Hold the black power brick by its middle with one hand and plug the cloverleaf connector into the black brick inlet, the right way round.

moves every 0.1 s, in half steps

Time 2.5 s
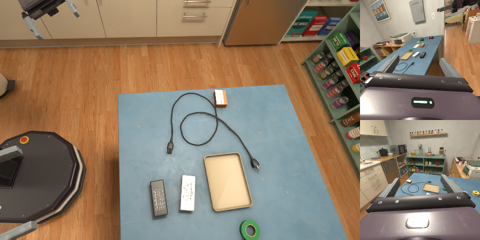C563 R454587263589507545546495411110e362643202 L429613374556511418419530449110e319638429

R497498499 L497498499500500500460
R500504500501502502500 L501502497500500500460
R504512500502508504500 L508506494501500502460
R513526500503516505500 L520516487505500504500
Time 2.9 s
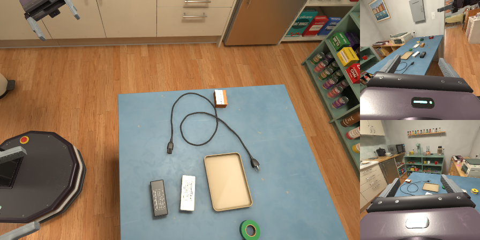C563 R455589263591509542542497409110e363643202 L430615373556512418419529449096e320638430

R523542502505522511500 L534526483505500506460
R530552502507528514500 L545534477506498508460
R532556502507532514500 L551540472507498510470
R531558500507534514500e520520530 L556544469508498512500
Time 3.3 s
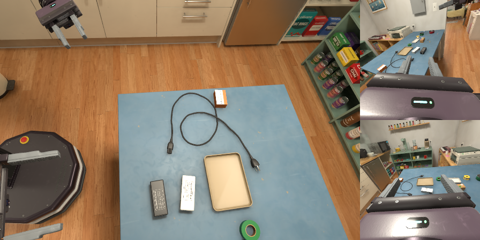C563 R462601264596517522521505402110e365645205 L441623368555520419417526450044e328632436

R530556501507532514500e522522534 L556546469508498512500
R528554502506530512500e519514524 L554542470508498512500
R525552501506530512500e517504511 L550538470505498511500
R522546500505526511500 L543534478505496509500
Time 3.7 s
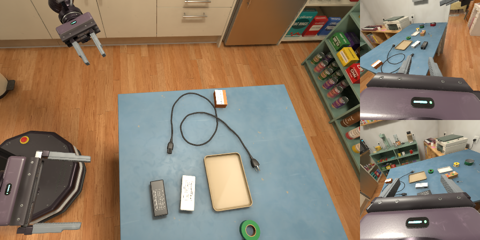C563 R469613264597526501498511401110e369648211 L453632361554528421416521451044e342618442

R515532499505520509500 L533528490505496506500e541466506
R508522498504514507500 L521518489505498504500e537518493
R507520501503512505500 L517514485502500504500e536524491
R509520500503512505500 L517516485503500505500e533524490
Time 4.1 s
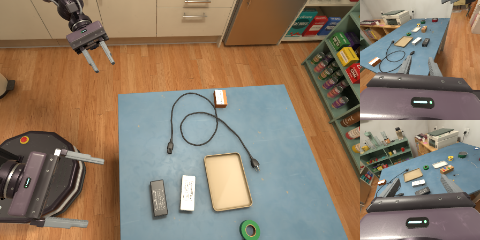C563 R472619265595531490486513402110e372645210 L459637359553533422415519450044e350616442

R510522497503512505500 L520516487505500504500e534530487
R515534499504518507500 L531524482505500506500e548548475
R522548500506528512500 L545536475507498510500
R528556502507532514500 L555544467508498512500
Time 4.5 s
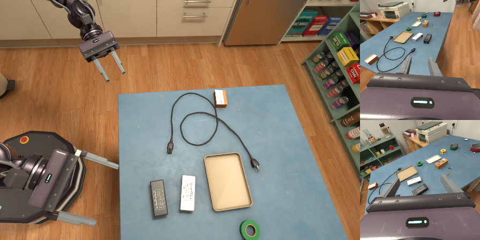C563 R475626264590537478471515405110e378641211 L466643355552538424415517450044e360625437

R527560504507532514500 L557546466508498512500
R524558503507532514500 L555544467508498512500
R522556504507532514500 L553542468508498512500
R522556504507532514500 L554542470510500511500
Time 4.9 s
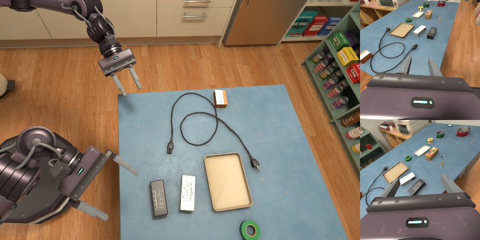C563 R482641266576550457444515418110e387640220 L481654347548548427414511451044e376631427

R524558503509532513500 L554542470510500511500
R524558503507532514500 L554542470508498512500
R522558504508532516500 L556544469508496512500
R522556507508532516500 L556544469508498512500
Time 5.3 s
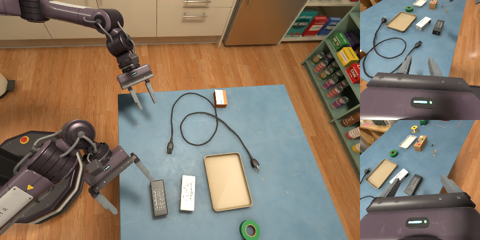C563 R488654267557561444424511435110e395640233 L493664341544557430413507451044e390631415

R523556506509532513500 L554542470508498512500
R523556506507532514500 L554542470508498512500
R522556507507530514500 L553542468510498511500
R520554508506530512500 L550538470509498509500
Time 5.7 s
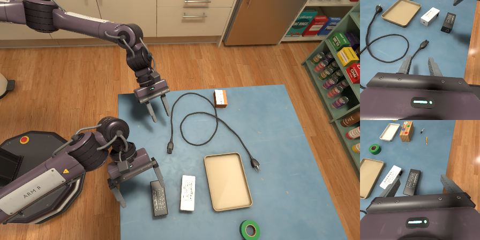C563 R494667269535569436410505456110e401637248 L506674334539565434413502451044e404626399

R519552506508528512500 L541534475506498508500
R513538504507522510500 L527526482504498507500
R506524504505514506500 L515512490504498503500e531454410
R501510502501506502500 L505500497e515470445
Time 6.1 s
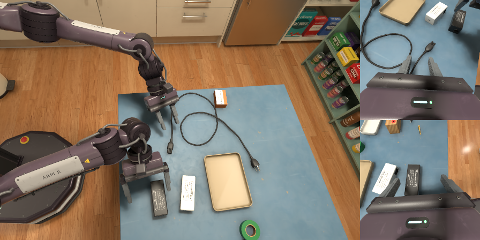C563 R497674270520573435405500470110e405629262 L513679331536568436413499450044e413616379

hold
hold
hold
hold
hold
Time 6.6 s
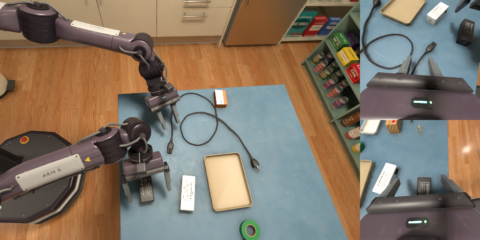C563 R497675270520573434404500471110e406628264 L513679331537568436413500450044e414614377

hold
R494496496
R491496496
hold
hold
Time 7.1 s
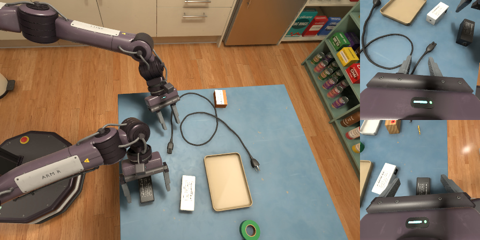C563 R497675270520573435404500470110e405629262 L513679331537568436414500450044e414614377

R496498497500500500460 L490498498
R493502504500502500500 L492504497500498500500
R488508511502506499500 L493510495500494500500e499512498
R482516523502508499500 L496520493500490500500e496520505
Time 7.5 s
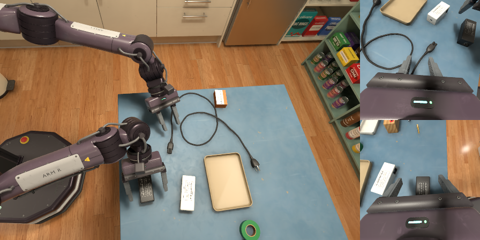C563 R496675270519573434404500472097e405629264 L514680330537568437414500449044e414615376

R479524529500510500500 L500526491500488500500e496518497
R480526526500510500500 L497526490500492500500e499512485
R484526517500508500500 L495520494502494499500e500510482
R488526504 L489510497502498499500e499506494
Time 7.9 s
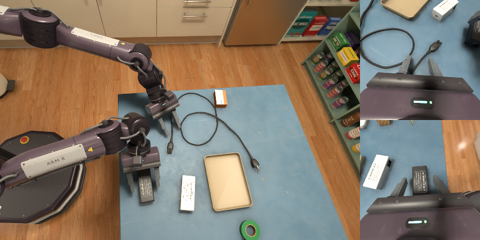C563 R493681276515573433402500479070e405627272 L515686329541568440418500443044e413619376

R493522495500502500500 L479504499500504500500e497506511
R493518490 L465500502500508500500e490516534
R495508494500500500460 L452498502500512500500e484522548
R494502496502500499460 L439496504500518500500
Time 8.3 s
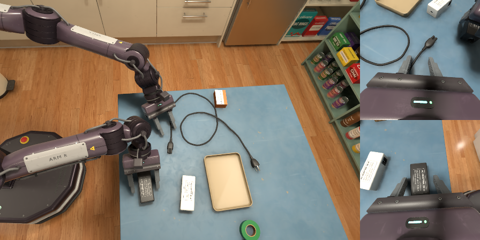C563 R493686276513573433402500481070e405626275 L511688329539568439416500446044e410623386

R492498497502500499460 L430496504500522500500
L426498504500522500500
R493498495 L425498502500522500500
R494498496500500500460 L428498503498524501500
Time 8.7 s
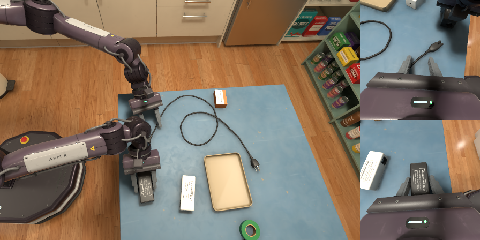C563 R493687276513573433402500481045e405626275 L495688331528569433408501462044e404627399

R492496497500500500460 L433496505498522501500
R492496497500500500490 L450490503500518500500
R493496495500500500490 L470480499500514500500
R493496495500500500490 L495472491500514500500
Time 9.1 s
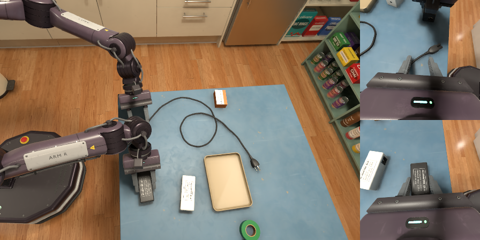C563 R493687276513573433402500481045e405625276 L485686332520568430404500474044e401626405

L516466483500516500500
L524464472501522502500
L522468469501524502500e561432390
L516474474500520500500e545436394
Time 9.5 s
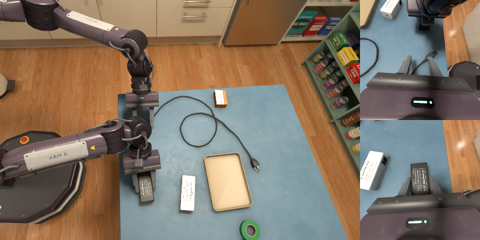C563 R493687276513573433402500481045e405625276 L489679327507568427401499490044e411616390

L511478486501512497500
L504482495501506497500
hold
hold
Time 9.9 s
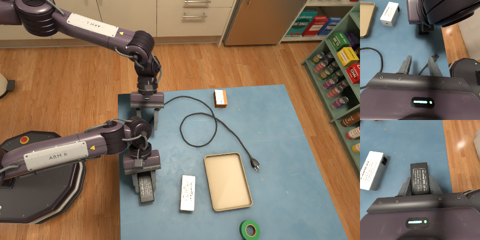C563 R493687276513573433402500481045e405625276 L492676325503568427400500496044e414609380

hold
hold
hold
R490490498502498499500
R488480499504498495500 L490498498500500500496
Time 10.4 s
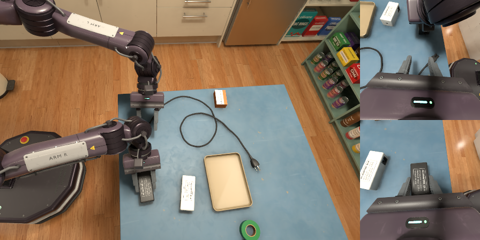C563 R493686276514574434402500480045e405626274 L492676325503568427400500496044e414609380

R485468497510500493500 L489500497502502499500
R484458499512498489500 L486500494504508498500
R488460504517498485500 L480502492505516497500e504488473
R492468506522498482500 L475504490509522495500e505486475
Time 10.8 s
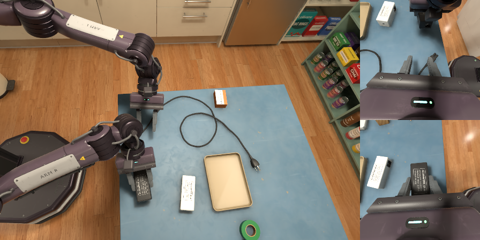C563 R491679276521578441403510479045e402636261 L490677324499570428400501503040e415608378

R495476507524498481500 L472508494511528495500e503484471
R496482509526498480500 L471508492511530495500e503486467
R498484510528498479500 L471508492512532494500e503486467
R497484508528498479500 L470508490512532492500e502490468
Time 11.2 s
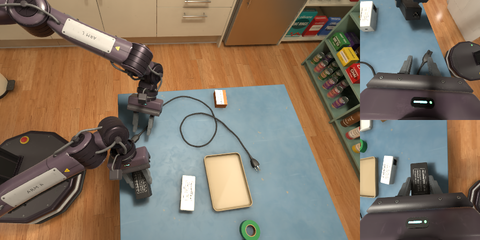C563 R490675278534584458406529482045e396645253 L486679323487576436403504525040e416604373

R498482510528498479500 L471510492510530493500e501494470
R498482510526498480500 L475510495511528495500e501500463
R497482511525498478500 L478512496509524495500e497508463
R496484509525498478500 L484514495505518497500e499516467
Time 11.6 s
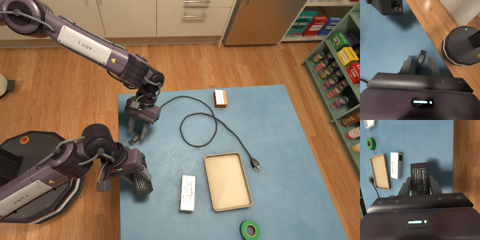C563 R490672281548584476412546488045e389652250 L481682321477581446411506546040e416602368

R496484506520498483500 L489518497504512500500
R498486505516498487500 L492518497503508501500
R500492504510498493500 L492518497500506500500
L493514499500504500500
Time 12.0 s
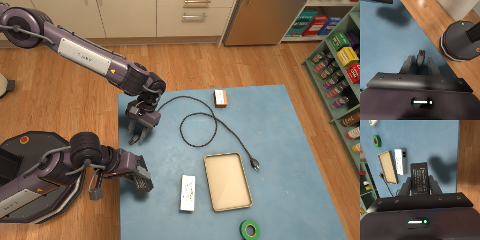C563 R490670282556582487417556493045e384656249 L481686320473582449415505552040e415606362

L492510502500502500500e495522491
R496496502 L493504499500502500500e498514496
hold
L494498501
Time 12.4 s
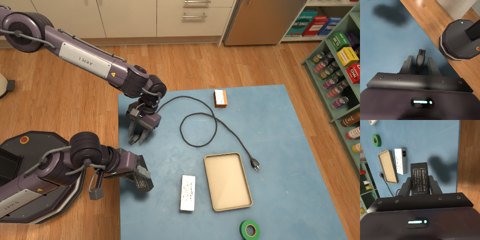C563 R490670282556582487417556493045e384657250 L481688320472582450416504554040e415608362

hold
hold
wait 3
R499496503
hold
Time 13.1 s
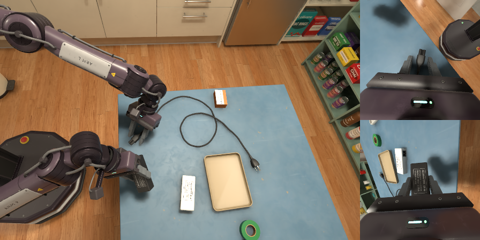C563 R491669282556582487417556493045e384656250 L481688320472582450416504554040e415608362

hold
L492496502500500500460
hold
hold
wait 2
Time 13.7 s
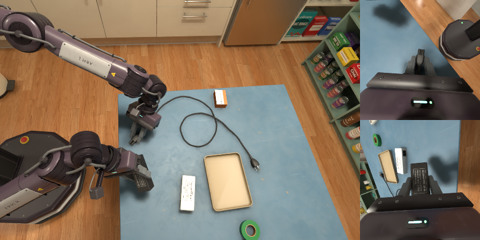C563 R491670282556582487417556493045e384656250 L481688320472582450416504554022e415608362

hold
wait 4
R498498501501500497500 L493488499499496503500
L491478500499492507500
R496496502504500498500 L490466503502486513500
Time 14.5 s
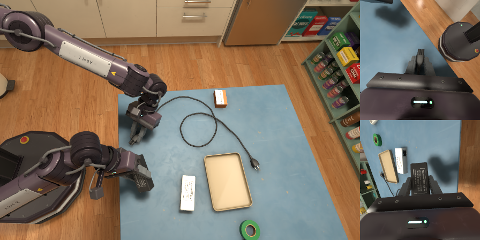C563 R491670282557581487418557493045e384657249 L481687320471581449415503552021e415607362

R497494504505500497500 L490458503503482519500
R500494504504500495500 L487462505501478524500e502502499
R500496504504500494500 L483472506502476526500e501506502
R501496506505500493500 L485476510502476526500e500510504
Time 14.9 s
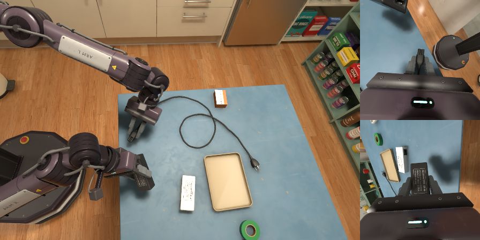C563 R491669283559580490420559495045e383657250 L479679321466577446408486537021e415605363

R499494507508500494500 L485478510502476526500e500508509
R500492509510500493500 L483478511502474526500e498502514
R501492511511498490500 L482478509503474528500e501504511
R501494511511498490500 L484478508502474526500e498508505
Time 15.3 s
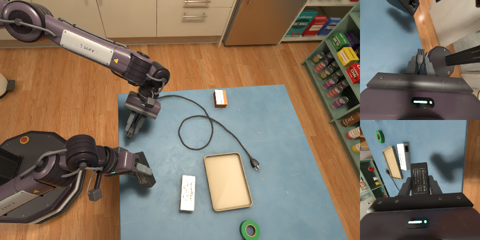C563 R492668285564577496423564499045e380659250 L477675323462570440408466519021e416604366

R500494509511500490500 L485478505502476526500e500510500
R501494511511500490500e489508514 L485478505502476526500
R501494511509500491500 L485480505503476528500
R500494513509498491500 L488478506502474526500
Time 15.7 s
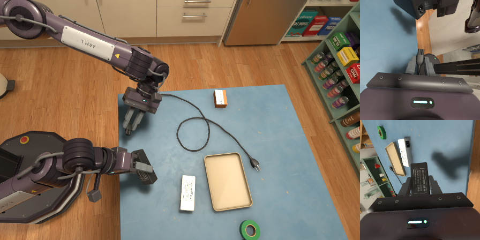C563 R493668288569572502428569504045e377661252 L476671324460564434415448501021e416604368

R499494512511498490500 L487478505502474526500e499496521
R498494514511500490500 L487478502502476526500e499496521
R499492516511500490500 L488480504502476526500e500502513
R499494516512500492500 L488480504502474526500e499504507
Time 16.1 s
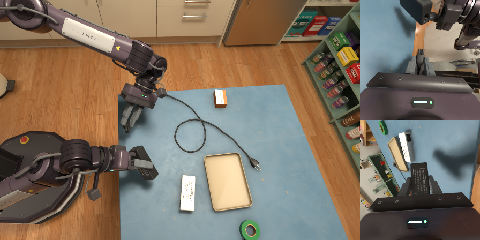C563 R493667290573568507432573508045e374663253 L474667325461558428426434487021e416602373

R498494514510498493500 L490478503503474528500
R498492514509498491500 L490478503503476528500
R498494514511500490500 L489480501502476526500
R497494517511500490500 L491480500502474526500
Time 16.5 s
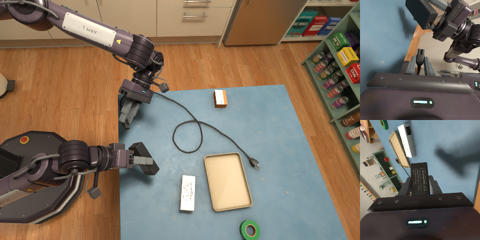C563 R493666294578562513437576514045e371665255 L473662325465551421448420472021e416601376

R497494517511498490500 L491480500502474526500
R497492517511498490500 L491480500502476526500
R496492518509500491500 L490480498502476526500e498506519
R497494520509500491500 L491480500503474528500e496508527
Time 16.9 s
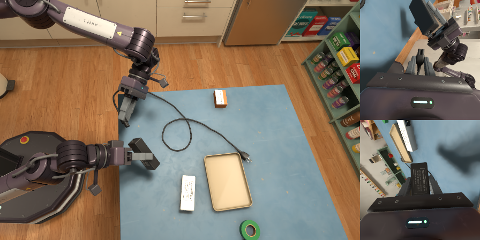C563 R493666297581556518442579519045e369666257 L473659325470546416468413463021e415602380

R497494520511500490500 L491480500503474528500e494514528
R497494520512498492500 L490482498502476526500e492522538
R496494518510498493500 L489482497502478526500e483530556
R496494518509500491500 L491478496502476526500e476538564
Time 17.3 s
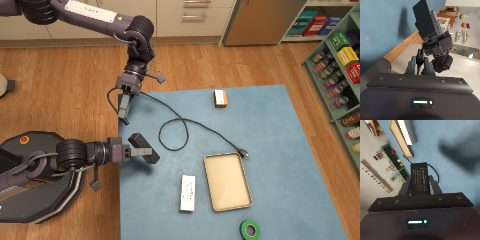C563 R493665302584548523447581525045e366668259 L472655325478542412497410457021e413607389

R497492517509500491500 L492476497502474526500e474542558
R497494515508500494500 L494478496502474526500e473536548
R497496511506500495500 L495480496502474526500e474530542
R496496506504500495500 L495480496502474526500e476524537
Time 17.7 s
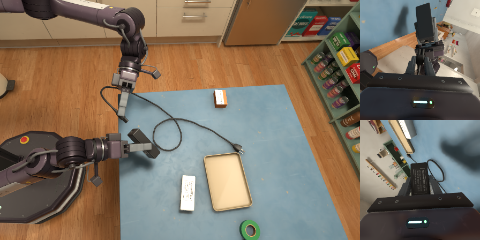C563 R493664306587543525451582530045e364668260 L472652325486540410520412457021e406615403

R497496504504500495500 L495480496502476526500e479516529
R497496504 L496484493501478524500e484512522
L499490489502480521500
L503498483503486514500
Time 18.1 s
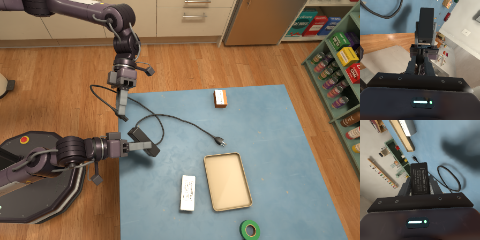C563 R493664307588541526453582531045e364668260 L472648324495540409543418462021e401619409

L506506477501494506500
L504508478499498503500
L502506486
L499502494
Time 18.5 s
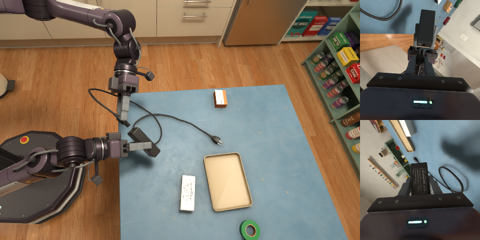C563 R493664307588541526452582531045e364668260 L473650320497540408549421464021e402621406

hold
L496498497
hold
R497498499
hold
L495496498
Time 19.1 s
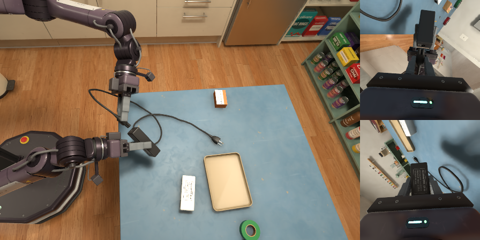C563 R493664307588541526452582531045e364668260 L474650320497540408549421464021e403621406

L492496497
hold
hold
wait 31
L498498496
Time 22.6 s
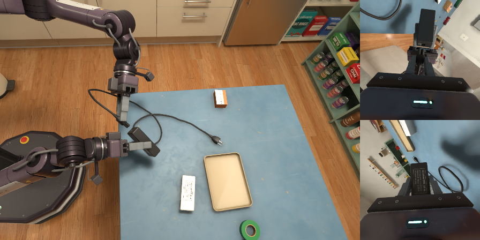C563 R493664307588541526452582531045e364668260 L473650320497540408549421464021e402621406

L500500496502498499500
L504504494
L505506493502498499500
L505506493
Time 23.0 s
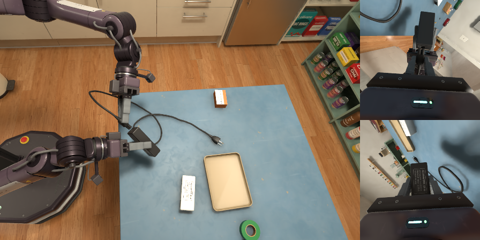C563 R493664307588541526452582531045e364668260 L475651319498541409549421464021e403621405

L504506494
L502504495
L501502493
hold
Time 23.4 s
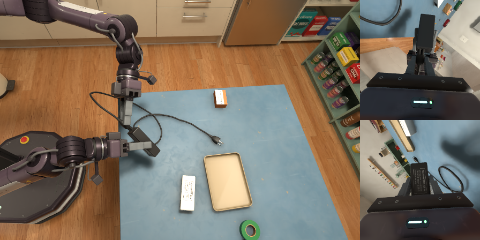C563 R493664307588541526452582531045e364668260 L476652318498541409549421463021e404621404

L495498496
hold
L495498496498502501500
L498500496497506504500
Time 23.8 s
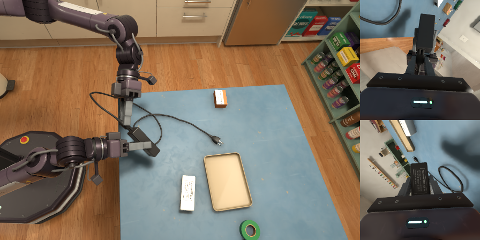C563 R493664307588541526452582531045e364668260 L476652318498541409549421464021e404621403

L498500496496508505500
L498500496495510503500
L499500498495510503500
L499498498496508502500e519468468
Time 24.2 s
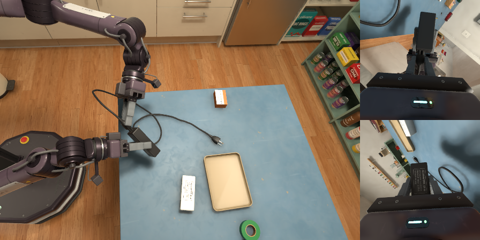C563 R493664307588541526452582531045e364668260 L477653318490537407549421463021e408616397

L499498498498504501500
L498500496498502501500
Le506490490
hold
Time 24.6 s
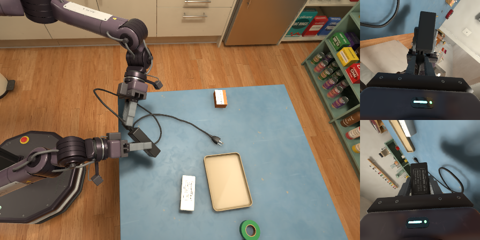C563 R493664307588541526452582531045e364668260 L477653318488535407549421463021e410613395

L496498497
hold
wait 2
L498500496
L502502495
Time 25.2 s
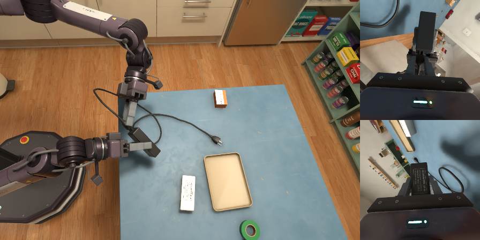C563 R493664307588541526452582532045e364668260 L477653318488535407549421463021e410613395

R494494501 L503504492
R491490505 L504504491
L504506491
R488488508 L505506493
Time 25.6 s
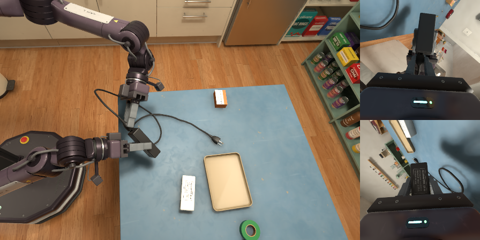C563 R493664306588541525452582532045e364668260 L478654317487535407549421463021e411611393

R488486511 L507508492
R486484512 L509508491
R485482514 L508510489
hold
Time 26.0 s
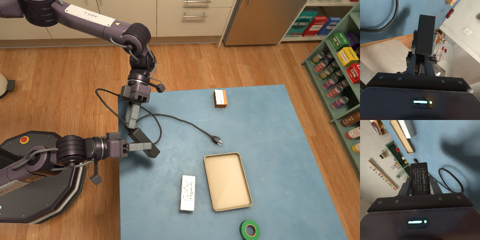C563 R493664306588542524452582532045e364668260 L479654316486534407549421463021e412610390

R485484514503494496500
R487484514 L504506494
R488486513 L502506495
R489488510 L500504496
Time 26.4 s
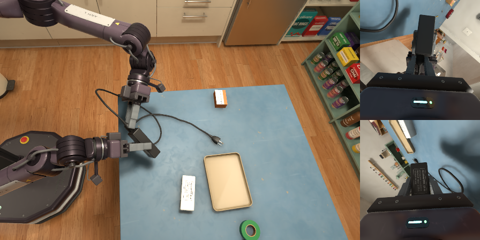C563 R493664306588542525452582532045e364668260 L479654316487535407549421463021e412611390

R493490508 L496500497
R496492505 L496498500
R496494502 L493496499
R497498499 L491498500
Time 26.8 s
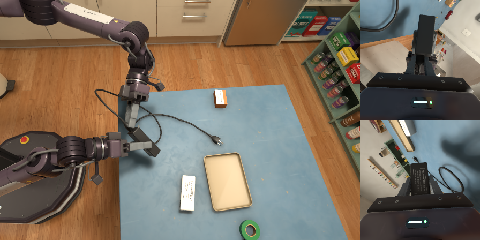C563 R493664307587541526452582532045e364668260 L479654317488535407548420464021e411612393

R498500496 L491498500
hold
L493496499
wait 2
R500498496 L493496499501502502521
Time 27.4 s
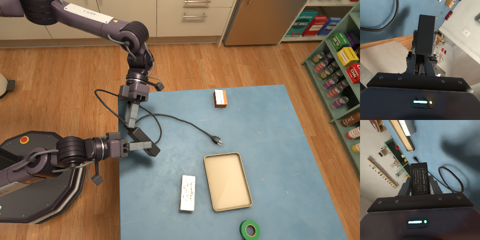C563 R493664307587540527452582532045e364668260 L478654317489536407548420464021e410613394

hold
hold
L493496499500500500500
L493498499
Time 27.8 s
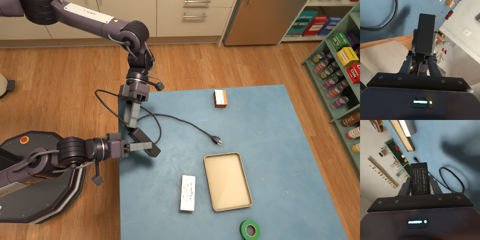C563 R493664307588540527453582531045e364668260 L478654317488536407549421463042e411612393

hold
L496498505
L500494513
R496498497500500500500 L506488529
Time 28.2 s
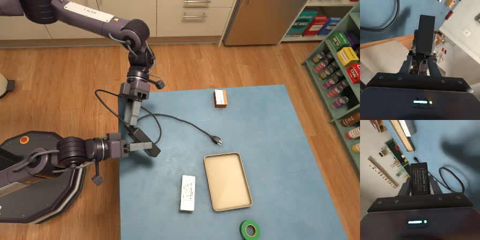C563 R493664307588540527453582531045e364668260 L479654318488536407549421463042e411611393

R497498495496500502500 L509486545502500499500
R500502491492500506500 L510482551505500493500
R501504484484498513500 L505482545511500486500
R501508479477498516500 L499486534517500480500e490480539
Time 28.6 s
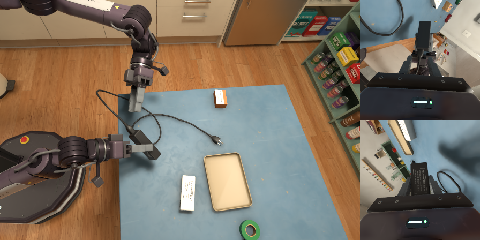C563 R494666304584549523447581523045e366667259 L482650330491542410543420459042e411605395

R502510477473500518500 L495488525520502474500
R501512475472500519500 L493486522521502471500
R501510470470498520500 L493486522522502473500
R501510470470498520500 L495486521523502470500
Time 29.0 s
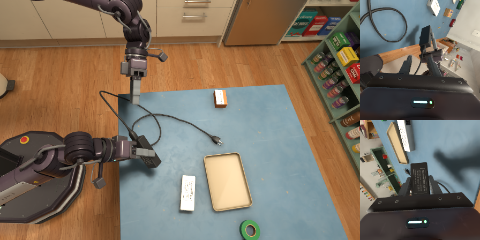C563 R495669299576564511435576505045e375663255 L482648335500557418525420445042e406602407

R502508472470500520500 L495486521523500470500
R500508473471500522500 L495486521520500474500
R499508471471500522500 L497488517516502478500
R501508470472498519500 L497492508511502486500
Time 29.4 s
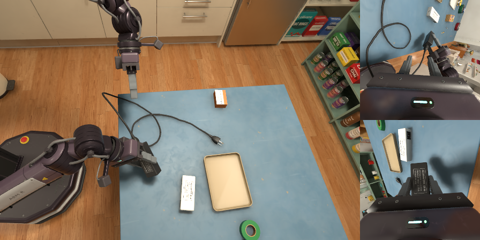C563 R495671293564576494424564488045e384657253 L481646340511567426510425434042e401600414

R501508470472498519500 L496496502
R501508470470500520500 L496496500502500499500
R501506470470500520500
R499504471472500519500 L497498499
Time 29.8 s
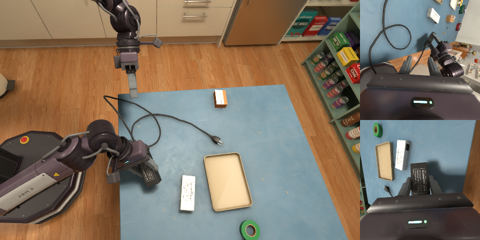C563 R496674287552582476415547475045e391650252 L481645340512568427509426433042e401599415

R499504471472500521500
R499504471471498522500
R501504470470498520500
R499504471470498520500
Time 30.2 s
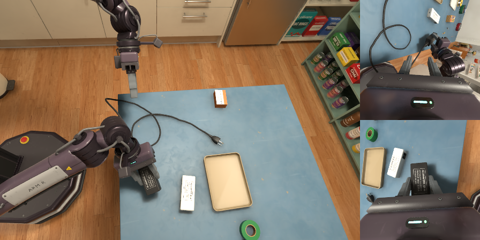C563 R496675281541582460410529467045e398643255 L481645340512568427509426433042e401599415

R499502471470500520500
R499504471472500519500
R500508473473500518500
R500516478478498514500
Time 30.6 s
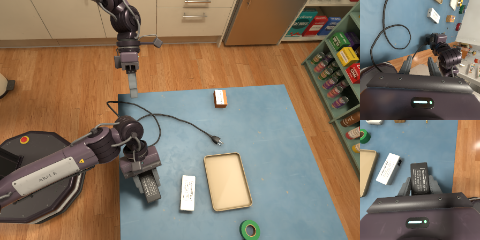C563 R497678275528576441408505462045e403634260 L482645340512568427509426433042e401599415

R497528486487498509500
R496534493494500505500
R496534497
R496524497
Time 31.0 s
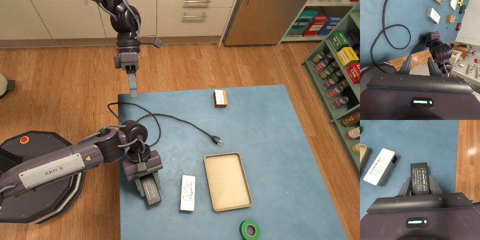C563 R497686274526574437408500462045e404632265 L481645340512568427509426433042e401599415

R495512498
R495502498
hold
hold
R496500497500500500526
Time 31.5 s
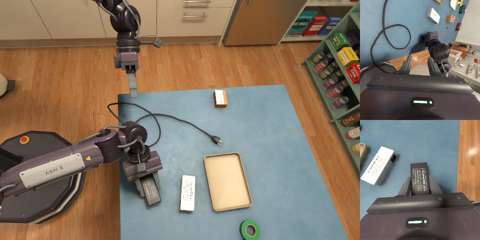C563 R497687274526573437408500462045e404632265 L481645340512568427509426433042e401599415

hold
hold
hold
hold
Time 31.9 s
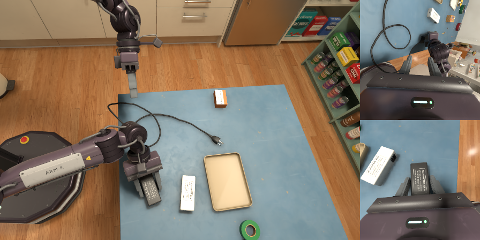C563 R498687274526573437408500462053e404632266 L481645340512568427509426433042e401599415

L496498497
R495496498
R494490501
R493482504
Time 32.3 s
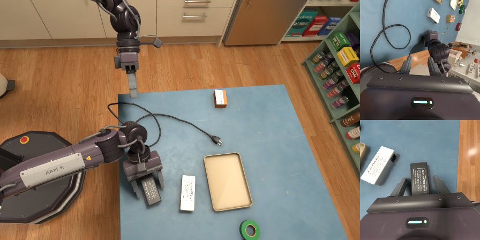C563 R497686274526573437408500462071e404632266 L481645340512568427509426433042e401599415

R491468509
R487454514
R485440519
R485430523
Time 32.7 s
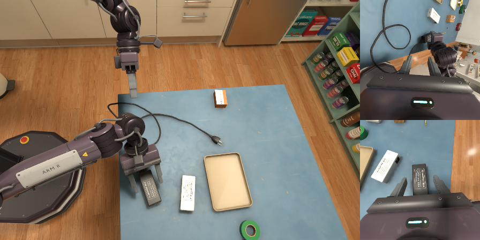C563 R496677277526573437408500462071e404632264 L481645340512568427509426433042e401599415

R488428524
R487434522
R489450514
R492468506
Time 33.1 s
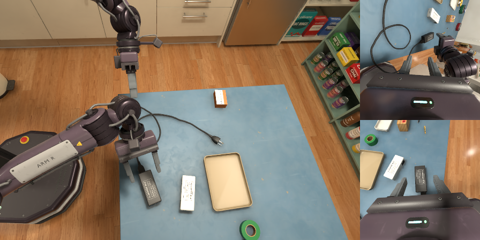C563 R494664283526573437408500462071e405630264 L481645340512568427509426433042e401599415

R494484501
hold
hold
hold
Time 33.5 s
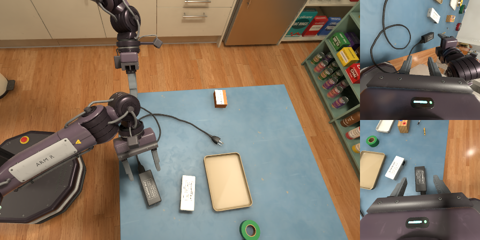C563 R493662283526573437408500462071e405629265 L481645340512568427509426433042e401599415

hold
hold
hold
R498498496
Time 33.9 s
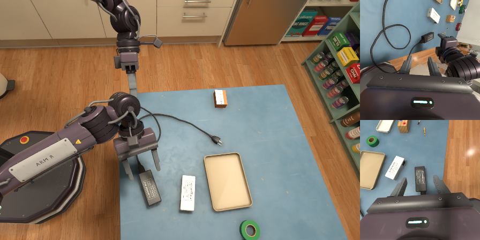C563 R493662283526573437408500462071e405629265 L481645340512568427509426433042e401599415

hold
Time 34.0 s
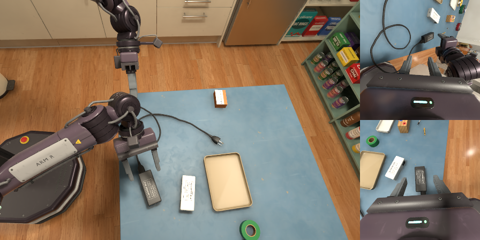C563 R493662283526573437408500462071e405629265 L481645340512568427509426433042e401599415

hold
hold
hold
hold
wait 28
done
